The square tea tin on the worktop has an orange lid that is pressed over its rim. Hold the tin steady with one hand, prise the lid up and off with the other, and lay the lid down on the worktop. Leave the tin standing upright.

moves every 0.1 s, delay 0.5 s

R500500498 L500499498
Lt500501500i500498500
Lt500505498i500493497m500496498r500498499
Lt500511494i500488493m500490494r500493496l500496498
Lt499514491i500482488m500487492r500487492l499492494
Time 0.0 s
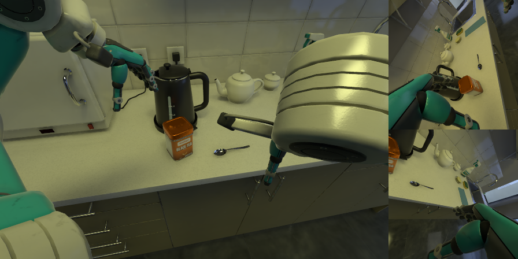C541 R530549288500600500557500582063t510492581i514569582m503570583r492570580l481569568e564512243 L476534310500600500443500418063t510508581i514431582m503430583r492430580l482431568e426532283

Lt500512490i500489491m500488492r500486491l498488490
Li500492493m500491493r500491494l498489489
Li500496496r500494495l499493492
Li500498498m500497498
hold
Rt500499500i500502500 Li500501500l499498497
Rt500495498i500507497m500504498r500502499
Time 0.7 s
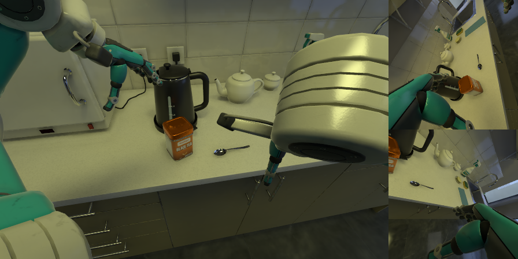C541 R530549288500600500557500582063t510492581i514569582m503570583r492570580l481569568e564512243 L476534310500600500443500418063t509522573i514415574m503418575r492418573l481424562e426532283

Rt499489494i500513493m500510495r500507496l500504498
Rt499486491i500514491m500512492r500512493l499508494
Rt500488491i500512491m500512492r500513492l498513489
Ri500508493m500510493l499510490
Ri500505494r500507494
Rt500499498i500503496
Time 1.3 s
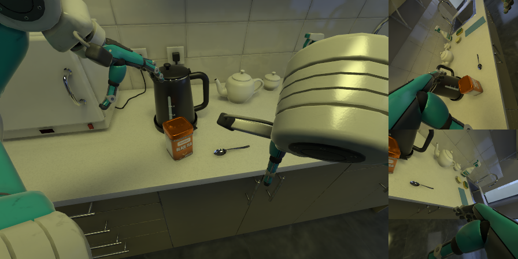C541 R530549288500600500557500582063t510491581i514571582m503571582r492570580l481569568e564512243 L476534310500600500443500418063t510524569i514413570m503412571r492412568l480418556e426532283

Rt500499499l499502497
hold
R500504502502500502500 L502500503500501500500
R500511507504500506500l499502497 L504500509500502500500
R500518512506499510500 L506500517500503499500
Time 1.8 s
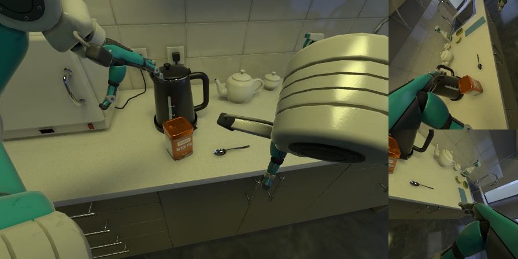C541 R530549288500600500557500582063t510476571i514586573m502587572r492586571l481580558e564512243 L476534310500600500443500418063t510524569i514413570m503412571r492412568l480418555e426532283

R499523516508499513500 L508502523500505498500
R498525518510499515500l499502497 L509504525500506498500
R498525518510499515500 L508505526500506499500
R498524517510499515500 L508507525500506499500
R498523516510499515500 L508510524500506498500
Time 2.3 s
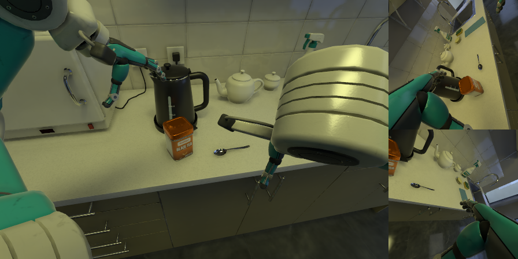C541 R530551290496600502557500582063t510475570i514587570m502588571r492588568l480581557e565514244 L476534312500600500442500419063t510524569i514413570m503412571r492412568l479417555e427531283

R497522515510499515500 L508513522500506498500
R497521514510499515500 L507515521500507498500
R496520513509499515500 L506518519500507498500
R496519513509499515500 L506521517500507498500
R495518512510499515500 L505523514500507498500
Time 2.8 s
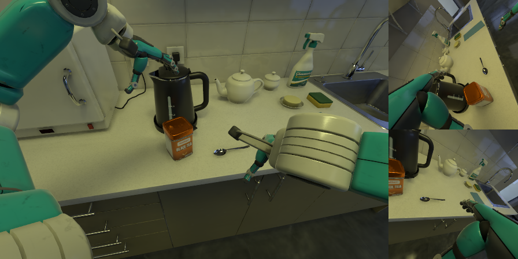C541 R528564300470594518556502583063t510475570i514587570m503588571r492588568l480582556e569527244 L480536326503600498433501425063t510524569i514413570m503412571r492412568l479417554e430528286

R495517511510499515500 L504525511499507498500e509497507
R495515510510499515500 L503526508499506498500e508496506
R494514509510499515500l500501499 L503526506500506498500e507496504
R494513509510499515500 L502526504500506498500
R494513508509499515500 L501525502500505499500
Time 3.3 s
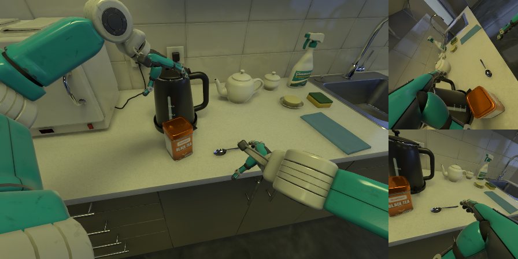C541 R525575309446578532553502585063t510475570i514587570m503588571r492588568l479582555e571542243 L484546338506600497425502434063t510524569i514413570m503412571r492412568l479417554e434527290

R493512507509499515500 L500522500500504499500
R493510506510499515500 L500516498500503499500e505501504
R493508505509500514500 L500509497e505498504
R493507504508500514500 L500503497
R493506503508499512500
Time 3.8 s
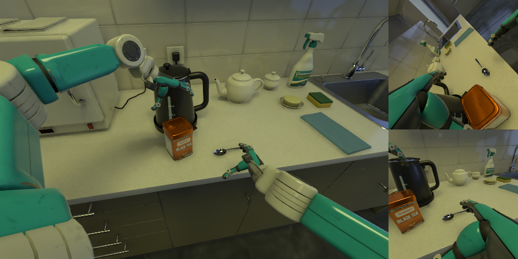C541 R522583316427553542551501586063t510475570i514587570m503588571r492588568l479583554e567558240 L486560343509599495417505444063t510524569i514413570m503412571r492412568l479417554e437527292

R495504502506500509500
R497501500504500505500
hold
hold
hold
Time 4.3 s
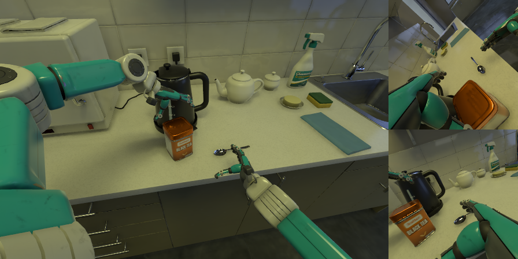C541 R518588320415524547549501587063t510475570i514587570m503588571r492588568l479583554e556571238 L486568344510599494415505448063t510524569i514413570m503412571r492412568l479417554e438528293

hold
hold
R500498497 L501498496
R500498496 L501498495
hold
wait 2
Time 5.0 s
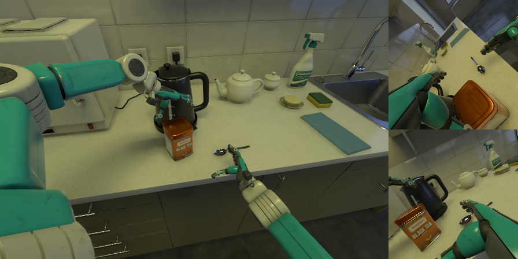C541 R516589321413514548549500587063t510475570i514587570m503588571r492588568l479583554e552574238 L486568344510599494415505448063t510524569i514413570m503412571r492412568l479417554e438528293

L500503498
L500508499
L500513500
L501515500t500499501m500501500r500501501l500500501e508499505
L501516500i500501501m500501501e508500505
L500516500t500498502m500501501r500503502l501502502e508501505
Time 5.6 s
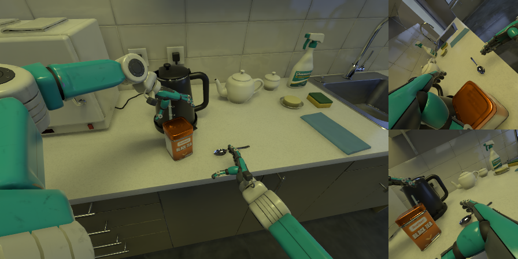C541 R516589321413514548549500587063t510475570i514587570m503588571r492588568l479583554e552574238 L486568343510599494415505447063t510524569i514413570m503412571r492412568l479417554e438528293

L500516499t500496504i500502502m500502501
L500514498t500499502i500504503m500504503r500504503l501502503
L500510498t500499501i500502501m500501500
L500507498t500493504i500505502m500503501
Lt500499501i500501500m500501500
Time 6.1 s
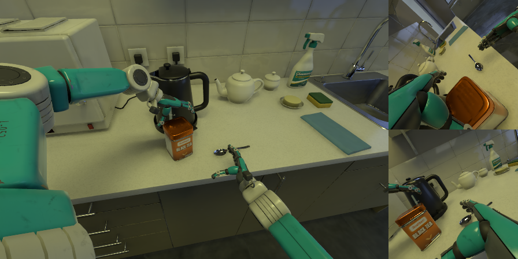C541 R516588321413514548549500587063t510475570i514587570m503588571r492588568l479583554e552574238 L486575344510599494415505448063t510524570i514413570m503413571r492413569l479418555e440528294

L501500497t500495503i500504503m500503502
Lt500498501i500502502m500501501r500504503l501503503
L500499497t500497502i500503502m500502502r500505504l501504504
Lt500497502i500503502m500502502r500505504l501505504
Lt500496502r500503501
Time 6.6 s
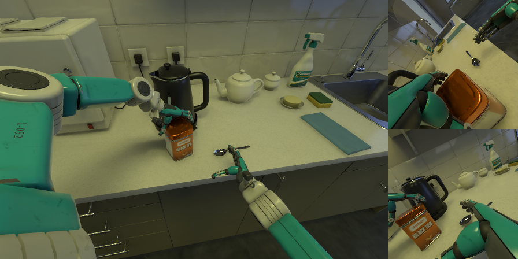C541 R516588321413514548549500587063t510475570i514587570m503588571r492588568l479583554e552574238 L486582345510599494415505448063t510520574i514417573m503416573r492417572l481420558e441530296

Lt500495502i500505502m500503501r500503501l500502502
Lt500494503i500506503m500503502r500503501l499502501
Lt500493503i500507503m500504501r500502501l500502502
Lt500492504i500507504m500504502r500502501
Lt500492503i500508504m500504502r500502501
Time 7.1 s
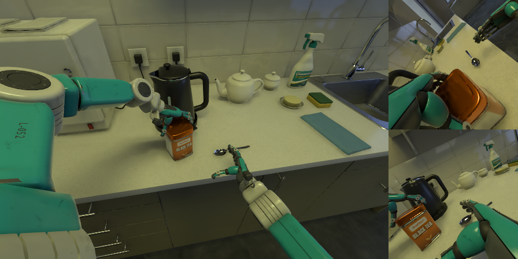C541 R516588321413514548549500587063t510475570i514587570m503588571r492588568l479583554e552574238 L486582345510599494415505448063t510517576i514420575m503419576r492420575l482425563e441530296

Rt500502502i500499501m500498501r500498502l501499502 L498500493500499500500t500491503i500509504m500504502r500503501l500503502
Rt500507505i500496503m500496502 L494500486500496500500t500488503i500511504m500506502l500504503
Rt500503502i500498501m500498501 L493500478500493501500t500487503i500512504m500506502r500503501l500505503
Rt500508505i500495503m500496502 L496500471500489501500t500486504i500513505m500507502l500504502e482496485
R498500499t500498498i500499500m500499500 L505500470500487500500t500484504e490489490
R495503501499499499500i500501500m500501500r500499500 L516500476500486500500t499482504i500513505l500502501e505480500
R492505504498499497500t500496498i500502500m500501500r500498501l500499502 L522500482499486501500t498480504l501501501e515478507
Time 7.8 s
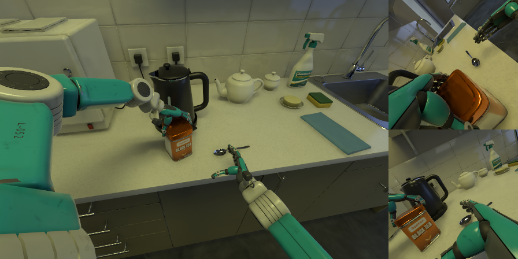C541 R516588321413514548549500587063t510475570i514587570m503588571r492588568l479583554e552574238 L486582344510599494415506447063t510512579i514422577m503422578r492422576l482427565e440530295

R487506507497498495500t500502502i500498502m500499501 L526501486498485500500
R481506509497498494500t500500501m500497503r500497503l501497503 L527501491499483500500
R479504509498499495500t500502501m500499501 L523500495500483500500i500513504m501506502r501502501l500504502
R480503509499499497500t500507504i500495503m500497501r500496503l501498502 L518500497500486500500
R485501508t500503502i500498502m500497502 L511501497500492499500
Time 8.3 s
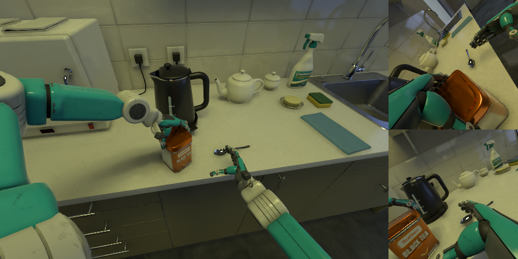C541 R515589321413515548548500588063t510479573i514584573m503584573r492586570l480582556e552574239 L487582334511599497427506432063t511512579i514424578m502424579r491424576l481429566e435525290

R489499505t500504502i500497501m500497501e486489512 Lt500481504i500512504r500503501l500501501
R494499501t500497499i501500500m500499502
Rt500501500i500498501m500499500
Rt501509504i500494503m500497501r500496503l500498502 L501500498m500506501r500502501l500504503
Rt501512505i500491504m500496501r500493504l500495504
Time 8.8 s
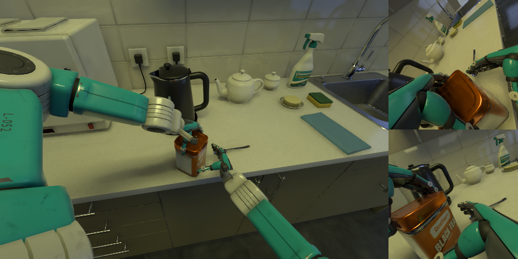C541 R506592327414524544546500589063t510481575i514581575m503583575r492582573l481577561e543570246 L499582330511599499449505414063t509512579i514424578m503424579r492424576l481429566e442523295

Rt500497499i500497502m500496503r500496503l500496503
Ri500499502r500495503l500495504
Ri500504499m500497503r500495503l500496503
Rt500498499i500503498m500496503r500494502l500495503
Rm500495502r500494501l500495503 Li500511503r500503501l501504502
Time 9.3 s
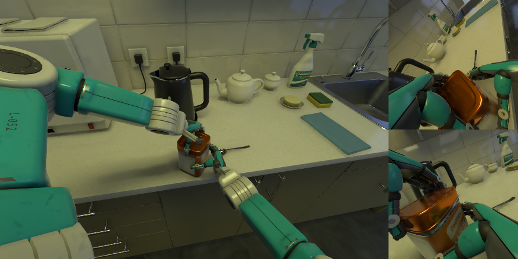C541 R503593329414524544545500589063t510485577i514577577m503579577r492579575l482577562e539568249 L500582330512599500451506413063t510512579i514424578m503425579r492424577l481429566e443524295

R500498497m500494502r500495500
Rm500495501r500501500l500499501
Rt500502501i500499500m500501500r500500501l500501499 Lt498481504i500510503l501502501
Rt500511504i500495502m500498500r500499501
Rt501520506i500490504m500495501r500496501
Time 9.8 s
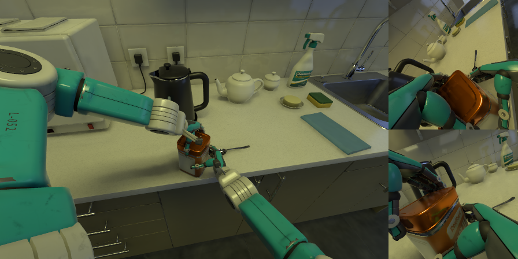C541 R503593329414524544545500589063t510483576i514576579m503574581r492571580l482569567e539568249 L500582330512599500451506413063t510512579i514424578m502425579r492424577l481429566e443524295

Rt501523505i499489504m500493501
Rm500492501r500496501
Rt500522502i500489503m500488501r500495501l500497502
hold
Ri500489503 Li500510504r501503501l500503502
hold
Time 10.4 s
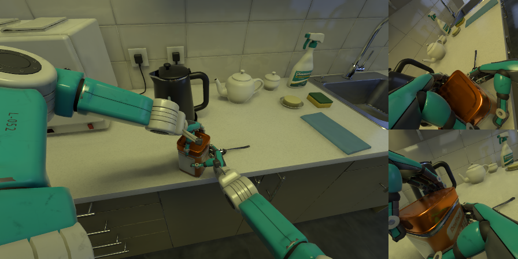C541 R503593329414524544545500589063t510490580i514572580m503571582r492570580l482566569e539568249 L500582330512599500451506413063t510512579i514424578m502425579r491425577l482429566e443524295

Rt501527501i499486502m500487500r500495501 Lt500477504i500512504m500508502l500504502
Rt501535499i499481503m500485500r500493501 Lt501468503i500517504m500510502r501505502l500505503
R499499497t501536498m501484500 Lt501467503m500511502
R500500497499500500500t501536498l500497501 L500500498t501465502i500519505m501513503
Ri500480502r501492501 Lr500506502l501505503
R500501498 L500499498m501513502l501506503
R500501498m500483500l500501499
R500501497 L501499498
R501501497 L501498498
R501502498t498534498m499481500r499490502l500501500 Lt500467501m500514502r501508503l499504502
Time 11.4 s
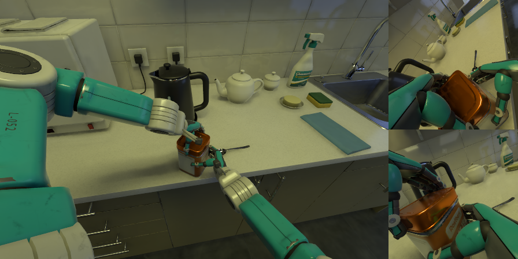C541 R503593329414524544545500589063t510493581i514571581m503570582r492569580l481566569e539568249 L500582330512599500451506413063t509512579i513424578m502425580r492424577l481429566e442524295

Rt497533498i498478503l500503499 L501497498
L500495498
Rt496533498r500490502l500499500 L500494498i500521505m501515502r501510503l500503501
Rt500540496i498476504r500494501l500498501 L500494498
Rt500542496i498475504 L501494499
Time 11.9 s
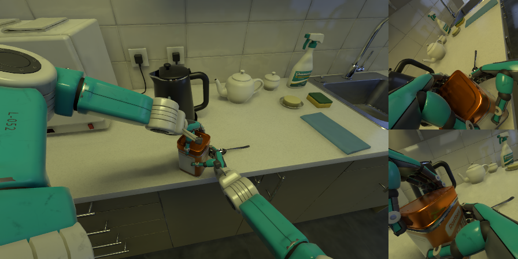C541 R503593329413524544545500589063t512494581i515572580m504571582r493570580l482567568e540568249 L500582330512599500451506413063t510510580i514423578m502424580r491424577l482430567e443523296

Ri498475504m499480499l500502499 L501493499
Rt501544497i498474504r499494501l500501499 L501493498t497468501
L500492498
L500491498
L500491498
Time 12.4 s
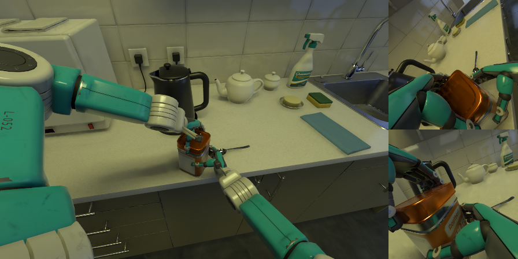C541 R503593329413524544545499589063t512493581i515571581m504570582r493570580l482568568e539567250 L500580330512599499451505413063t511510580i513423578m502424580r491424577l481431567e442523295

L499493498
L499495498
hold
hold
hold
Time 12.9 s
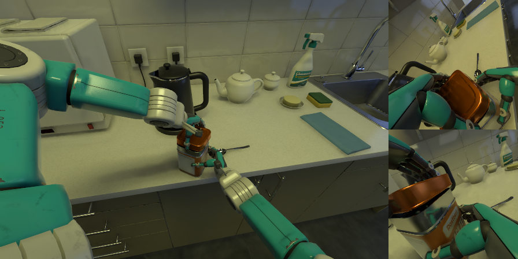C541 R503593329414524544546500589063t512491581i516571581m503568582r492568580l482568567e539567249 L500576330512599499451505413063t511510580i513423578m502424580r491424577l481431567e441521294

hold
Rt500546497r500495501l500501500 Lt497468501m501515502
L500500499l499502502
hold
Rl500499501 L500499499
Lr502510503l500503502
hold
Rt500542499i498475503l500498501 L497499499t496472501i501517505m501514502l500504502
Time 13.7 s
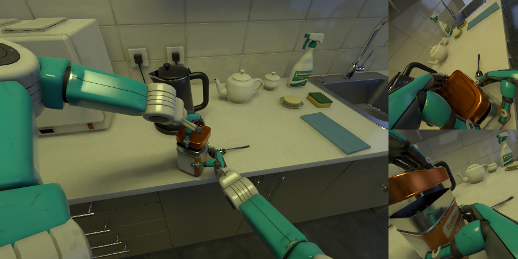C541 R503593329414524544546500589063t512491581i516571581m503568582r492568580l482569567e539567249 L499574330512599499451505413063t510510580i513423578m502424580r491424577l481431567e441521294

R500499496t500536501i498479503m500485499r500496501 L487496502501500501500t495478502i501514505m501512502r501509503l500505502
Rt499531503i498483504m500486500r500497501l500499500 L475492505t494483502i501512504m501511502l500504502
R499498497t499528503i498486503m499487500l500502499 L462492508501499501500t495486502i501510504m501510502l500501501
Rt499524503i498488503m499488500r500498500 L454494510501499502500t495488502
R500498497t500523504r500499500l500502499 L452500511t496489502m501509502r501508503e478565479
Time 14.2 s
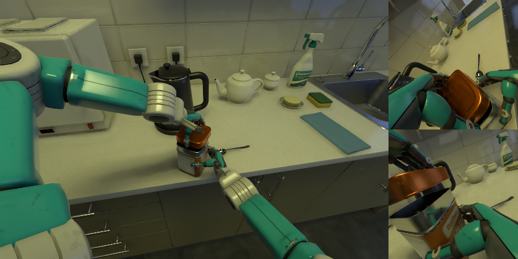C541 R503593329414524544546500589063t512491581i516571582m503568582r492568580l482569568e539567249 L499574331512599499451505413063t510510580i513423578m502424580r492424578l481432568e441520294

R500498497t501522504i499488503 L452507510500501501500t497490502m500508501l500503502
Rt500521504m500489500r500498500l500499501 L451517509500500502500i500508503m500507501
R500498496t500521504 L455524508t498490503m500506501r500507502l499501501
L464535507501500502500t498490503i500506503m500505501l499500500
Rt500520504r500498501 L475543505501500502500i500506502
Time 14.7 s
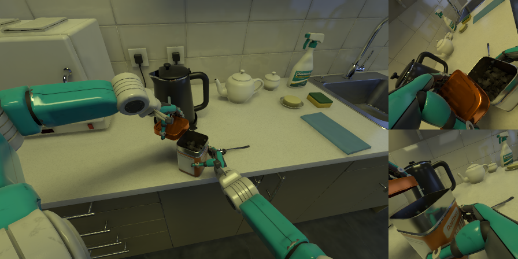C541 R503593329414524544546500589063t511490581i515571582m503568582r492568580l482569567e540568249 L483572336510599501452506413063t510512579i514423578m503424581r492424578l482432568e429532286

Rr500498500 L485546502r500506502
L493544499t499490503
L498536498
Rr500498500 L500526498
L500517498
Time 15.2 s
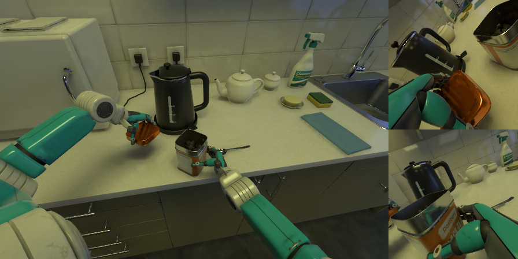C541 R504593328414524544545500589063t510491581i514568582m502567582r491567580l482568568e541568248 L461585341509600501451505413063t509514578i514424579m503425581r492426579l482433569e427554277

L500509498
L500503498
hold
L500501498
hold
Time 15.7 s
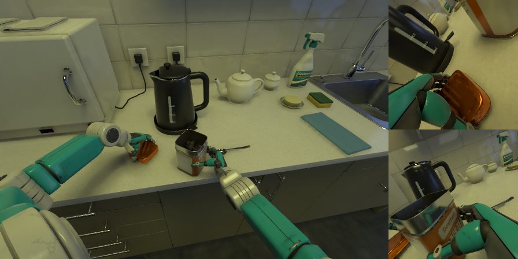C541 R504593328414524544545500589063t510491581i514568582m502567582r491566580l482568568e541568248 L458605342508600501451505413063t510513579i514424579m503425581r492426579l482433569e430561276

hold
Lt499492502i500505502m500504501r500504501
Lt499497501i500502501m500501500r500502501
Lt500501499i500499499m500499499r500499500l500499500
Lt499504498i500497498m500497498r500497498l500498499
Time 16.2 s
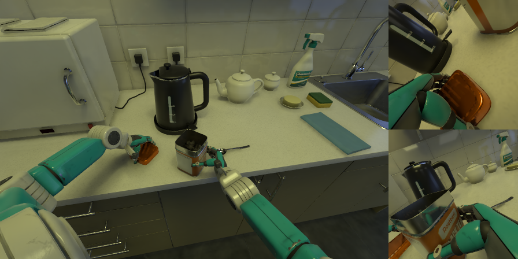C541 R504593328414524544546500589063t510491581i514568582m502567582r491566580l482568568e540568249 L457606342508600503451506413063t510513579i514424578m503425581r492425579l482432568e430563276

Lt501505497i500496497m500496497r500496497l500497498
Lt500507495i500494496m500493495r500495496l499490492
Lt499504497i500498498m500496497r500495495l499490491
L501499497r500497497l499491492
L501497497t500502499i500497498m500496497r500495496l499495494
L500487497t500503498l499497496
L501475498
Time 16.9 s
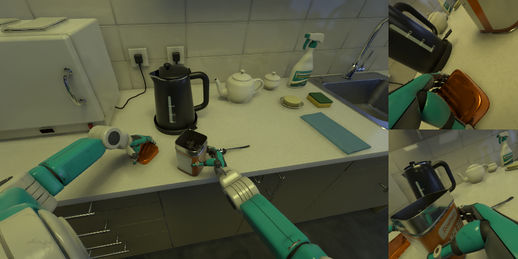C541 R503593328414524544545500589063t510491581i514568582m502567582r491566580l482568568e540568249 L457606342508600502451506413063t510517577i514421576m503422579r492422576l482430567e431563276

L503464497499500499500t500501498
L506455496l500500501
L511452494500501499500
L517454492l500500501
L525459490500501499500
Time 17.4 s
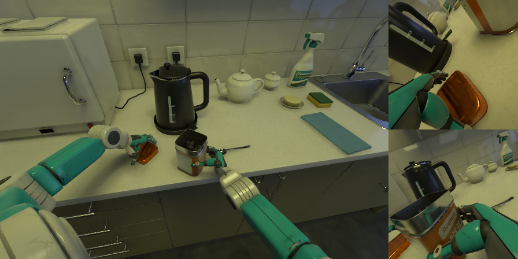C541 R504593328414524544545500589063t510491581i514568582m502567582r491566580l482568568e540568248 L458605342508600502451505413063t510522573i514416573m503415574r492415571l480419556e430562276

L532465488
L538473486499501499500l500499499
L543481485499501499500e504460518
L545489485e509441520
L544497485500500498500e521432521
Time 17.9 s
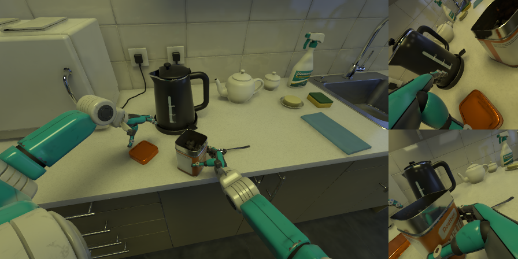C541 R504593328414524544545500589063t510491581i514568582m502567582r491566580l482568568e541568248 L462583340509600501451505413063t510523571i514415572m503414573r492414570l480418556e426554277

L541510485e530446521
L536521486t500498502i499505503m499505503r500505504l501504504e533471521
Ri499491502m500491500r500497501 L524524490499501499500t500496503i499503501m499502500
L510520495t500492505i499506503m500503501r500506504l501504505
L501515497t500497503i500504503m500504503
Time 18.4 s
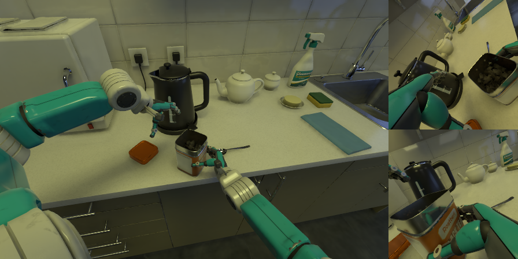C541 R504593328414524544545500589063t510491581i514568582m502567582r491566580l482568568e541568248 L483570335510600500450505414063t510523571i514415572m503414573r492414570l480418556e428536285

Rr500498500 L499510498i500502502
L500505498t500500501
Lt500498501i500501500m500501500
Lt500488504i500508503m500504501
Lt500499501i500504503m500505503r500505503l500504504
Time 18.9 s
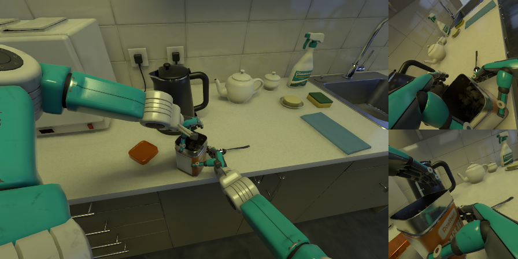C541 R503593328414524544545500589063t510491581i514568582m502567582r491566580l482568568e540568249 L498579330511599499449505414063t510520574i514419574m502417574r492419574l481422560e440522293

Lt500498501i500500501m500503503
Li500496498m500503503l500504503
Lt500498501m500505503r500504503l500506504
Lm500506503r499500500l500506504
Lt500498501m500501499
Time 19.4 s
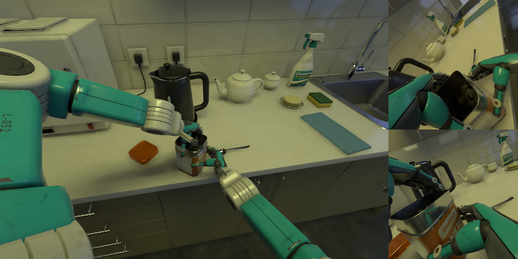C541 R503593328414524544545500589063t510491581i514568582m502567582r491566580l482568568e540568249 L498582330512599499449505414063t510515577i514423577m503421577r492420575l481423561e441524294

Lt500498502m500500499r500499499
Lt500496502l500504502
Lt500496502
Lt500494502i500502501m500502500r500501500l500499499
Lt500481503i500508503m500506501r500502501
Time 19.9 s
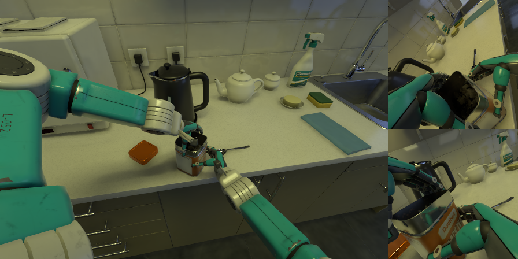C541 R503593328414524544545500589063t510491581i514568583m502567582r491566580l482568568e540568248 L498582330512599500449506414063t510512579i514420576m503426581r492425578l481430567e441524294

Lt501468502i500513505m500510502r500504501
Lt501466500i500514504m500512502r500505502l500501501
Lt501470500m500513502r500506502l500503502
hold
hold
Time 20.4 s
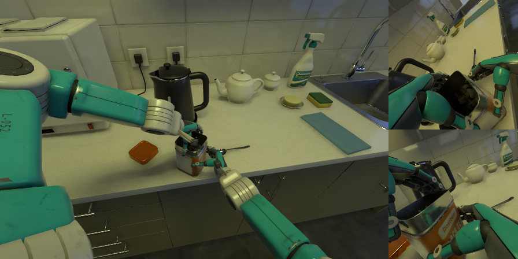C541 R503593328414524544545500589063t510491581i514568582m502567582r491566580l482568568e540568249 L498582330512599500449506414063t510510581i514421576m503425580r492424577l482430567e441524294

Rt500510502i500495501m500495500r500499500
Rt500501500i500499500m500499500r500499500
Rt500498499i500502500m500502500r500502500l500502499
Rt500496498i500504499m500504500r500504500l500505497
Rt500493496i500507496m500509496r500510497
Rt500496498m500507497r500508497
Rt500499499i500503498l500502498 Lt499470499i500511503r501506502
Rt501501500i500502498
R505498495t500497498i500508495m500505497r500505496l500505496 L497500500500502500500
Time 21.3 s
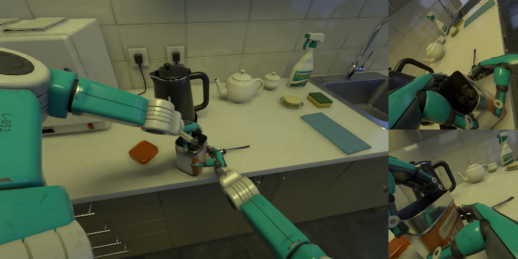C541 R503593328414524544545500589063t510490580i514569582m502568582r491567580l482569568e540568249 L498582330512599499449505414063t511505582i514425578m502426580r492425578l482431567e441524294

R514498490t500495497i500508494 L492500502500506500500
R524498484i500507495 L486500504499511500500
R531496480i500504497l499502498 L481501507499514500500e498491496
R533494478 L479500511500515500500t497471500m501513502l499502501e499495498
R531493480i500503498 L481500514501515501500e496507499
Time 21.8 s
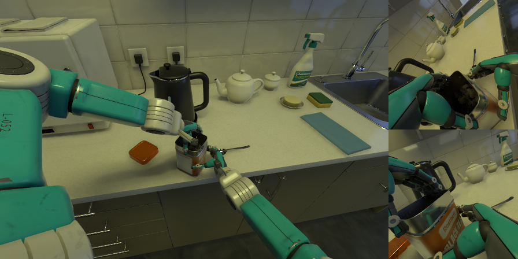C541 R503593328414524544545500589063t510486578i514574580m502576579r491576577l482573565e540568249 L498582330512599499449505414063t510505582i514425578m502426580r492425578l482431567e441523294

R527492483 L484501515501515500500e494520501
R523492486i500502498 L488500515500515500500
R518492488i500502498 L492499515500514500500
R510495492 L498499515500510499500
R504498495i500502498 L502499513
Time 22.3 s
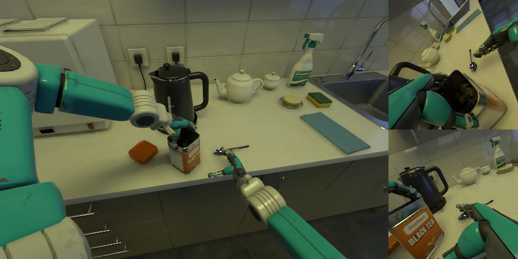C540 R516592321414524544546500589063t510481575i514580577m502581576r491581573l481577561e554571241 L490582334511599496433504426063t512504582i514425577m503425580r492425578l482431567e438521293

Ri500502498 L503499508
Ri500502498 Lm500513501l501502501
hold
hold
hold
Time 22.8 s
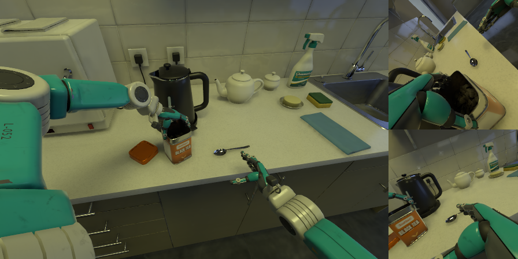C541 R527588315414524544546500589063t510481575i514580577m502581576r491581573l481577561e565568234 L485582342510599494417505444063t510505582i514425578m503426581r492425578l481431567e439529294

hold
Lt498477501i500509503m500510501r500505502
Lt499491501i500503501m500504501r500502501l500501500
Ri500502498 Lt500501500i500499500m500499500r500499499l500499499
Lt500503500i500497498m500497498r500497498l500497498
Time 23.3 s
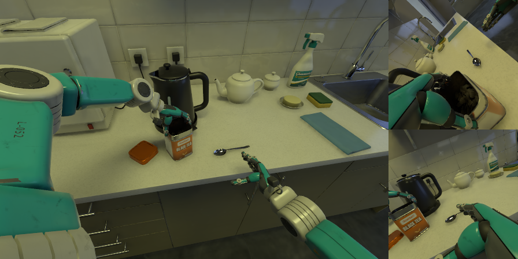C541 R527588315414524544545500589063t510481575i514580577m502581576r491581573l481577561e565568234 L486582345510599494417505445063t510505582i514425578m503426581r492425578l482432568e441529296

Lt500504499i500495497m500495497r500495497l500495497
Li500496497m500496497r500496497
Li500498499m500499499r500500499l500499499
Li500503502m500502501r500503502
L500498497t500503498i500502501m500499499r500499500l500497498
L500488496t500508496i500502502l499496497
L500475495t499507496i500500501l499496497
L499463490t500505497i500499500
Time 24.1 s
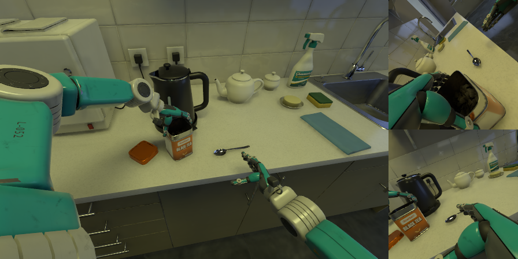C541 R527588315414524544545500589063t510481575i513580577m502581576r491581573l481577561e565568234 L486582345510599494417505445063t510510580i514420575m503421578r492420575l482427564e441529296

L498456484
L497464481l500499499
L497477482
L498488488
L499496494
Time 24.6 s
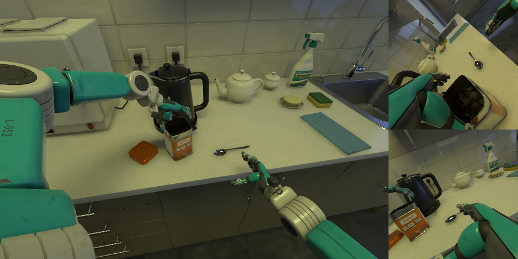C541 R527588315414524544545500589063t510481575i513580577m502581576r491581573l481577561e565568234 L486575344510599494417505445063t509517577i514422577m503420577r492420574l481424562e440528294

hold
L500499497
L500499497501500500500
L500499497
hold
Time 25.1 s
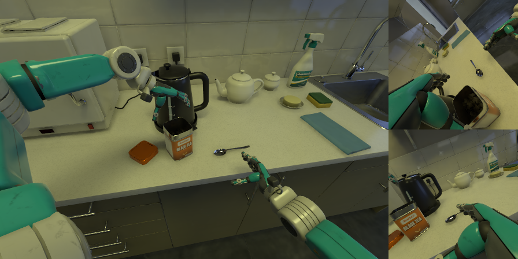C541 R527588315414524544545500589063t510481575i513580577m502581576r491581573l481577561e565568234 L485562338510599494417505445063t510518576i514421576m503420577r492420574l481423561e433526289

hold
hold
L500499497
L500499496
hold
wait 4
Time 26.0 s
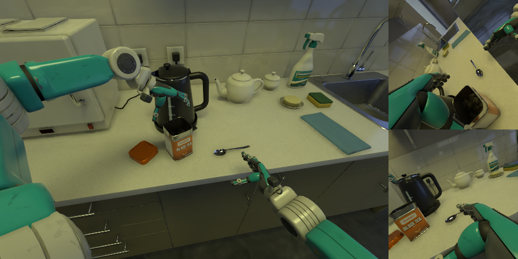C541 R527588315414524544545500589063t510481575i513580577m502581576r491581573l481577561e565568234 L485562337510599495417506445063t510518576i514421576m503420577r492420574l481423561e433526289

hold
hold
hold
hold
hold
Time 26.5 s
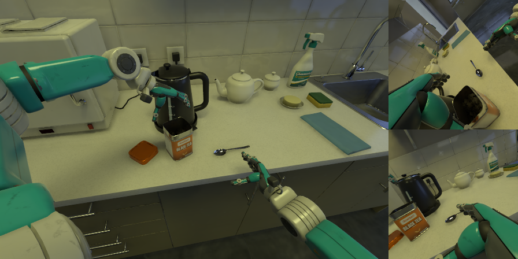C541 R527588315414524544545500589063t510481575i513580577m502581576r491581573l481577561e565568234 L485562337510599495417506445063t510518576i514421576m503420577r492420574l481423561e432527289

hold
hold
hold
hold
hold
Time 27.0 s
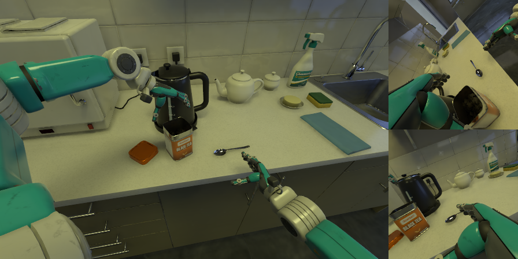C541 R527588315414524544545500589063t510481575i513580577m502581576r491581573l481577561e565568234 L485562337510599495417506445063t510518576i514421576m503420577r492420574l481423561e432527289

done
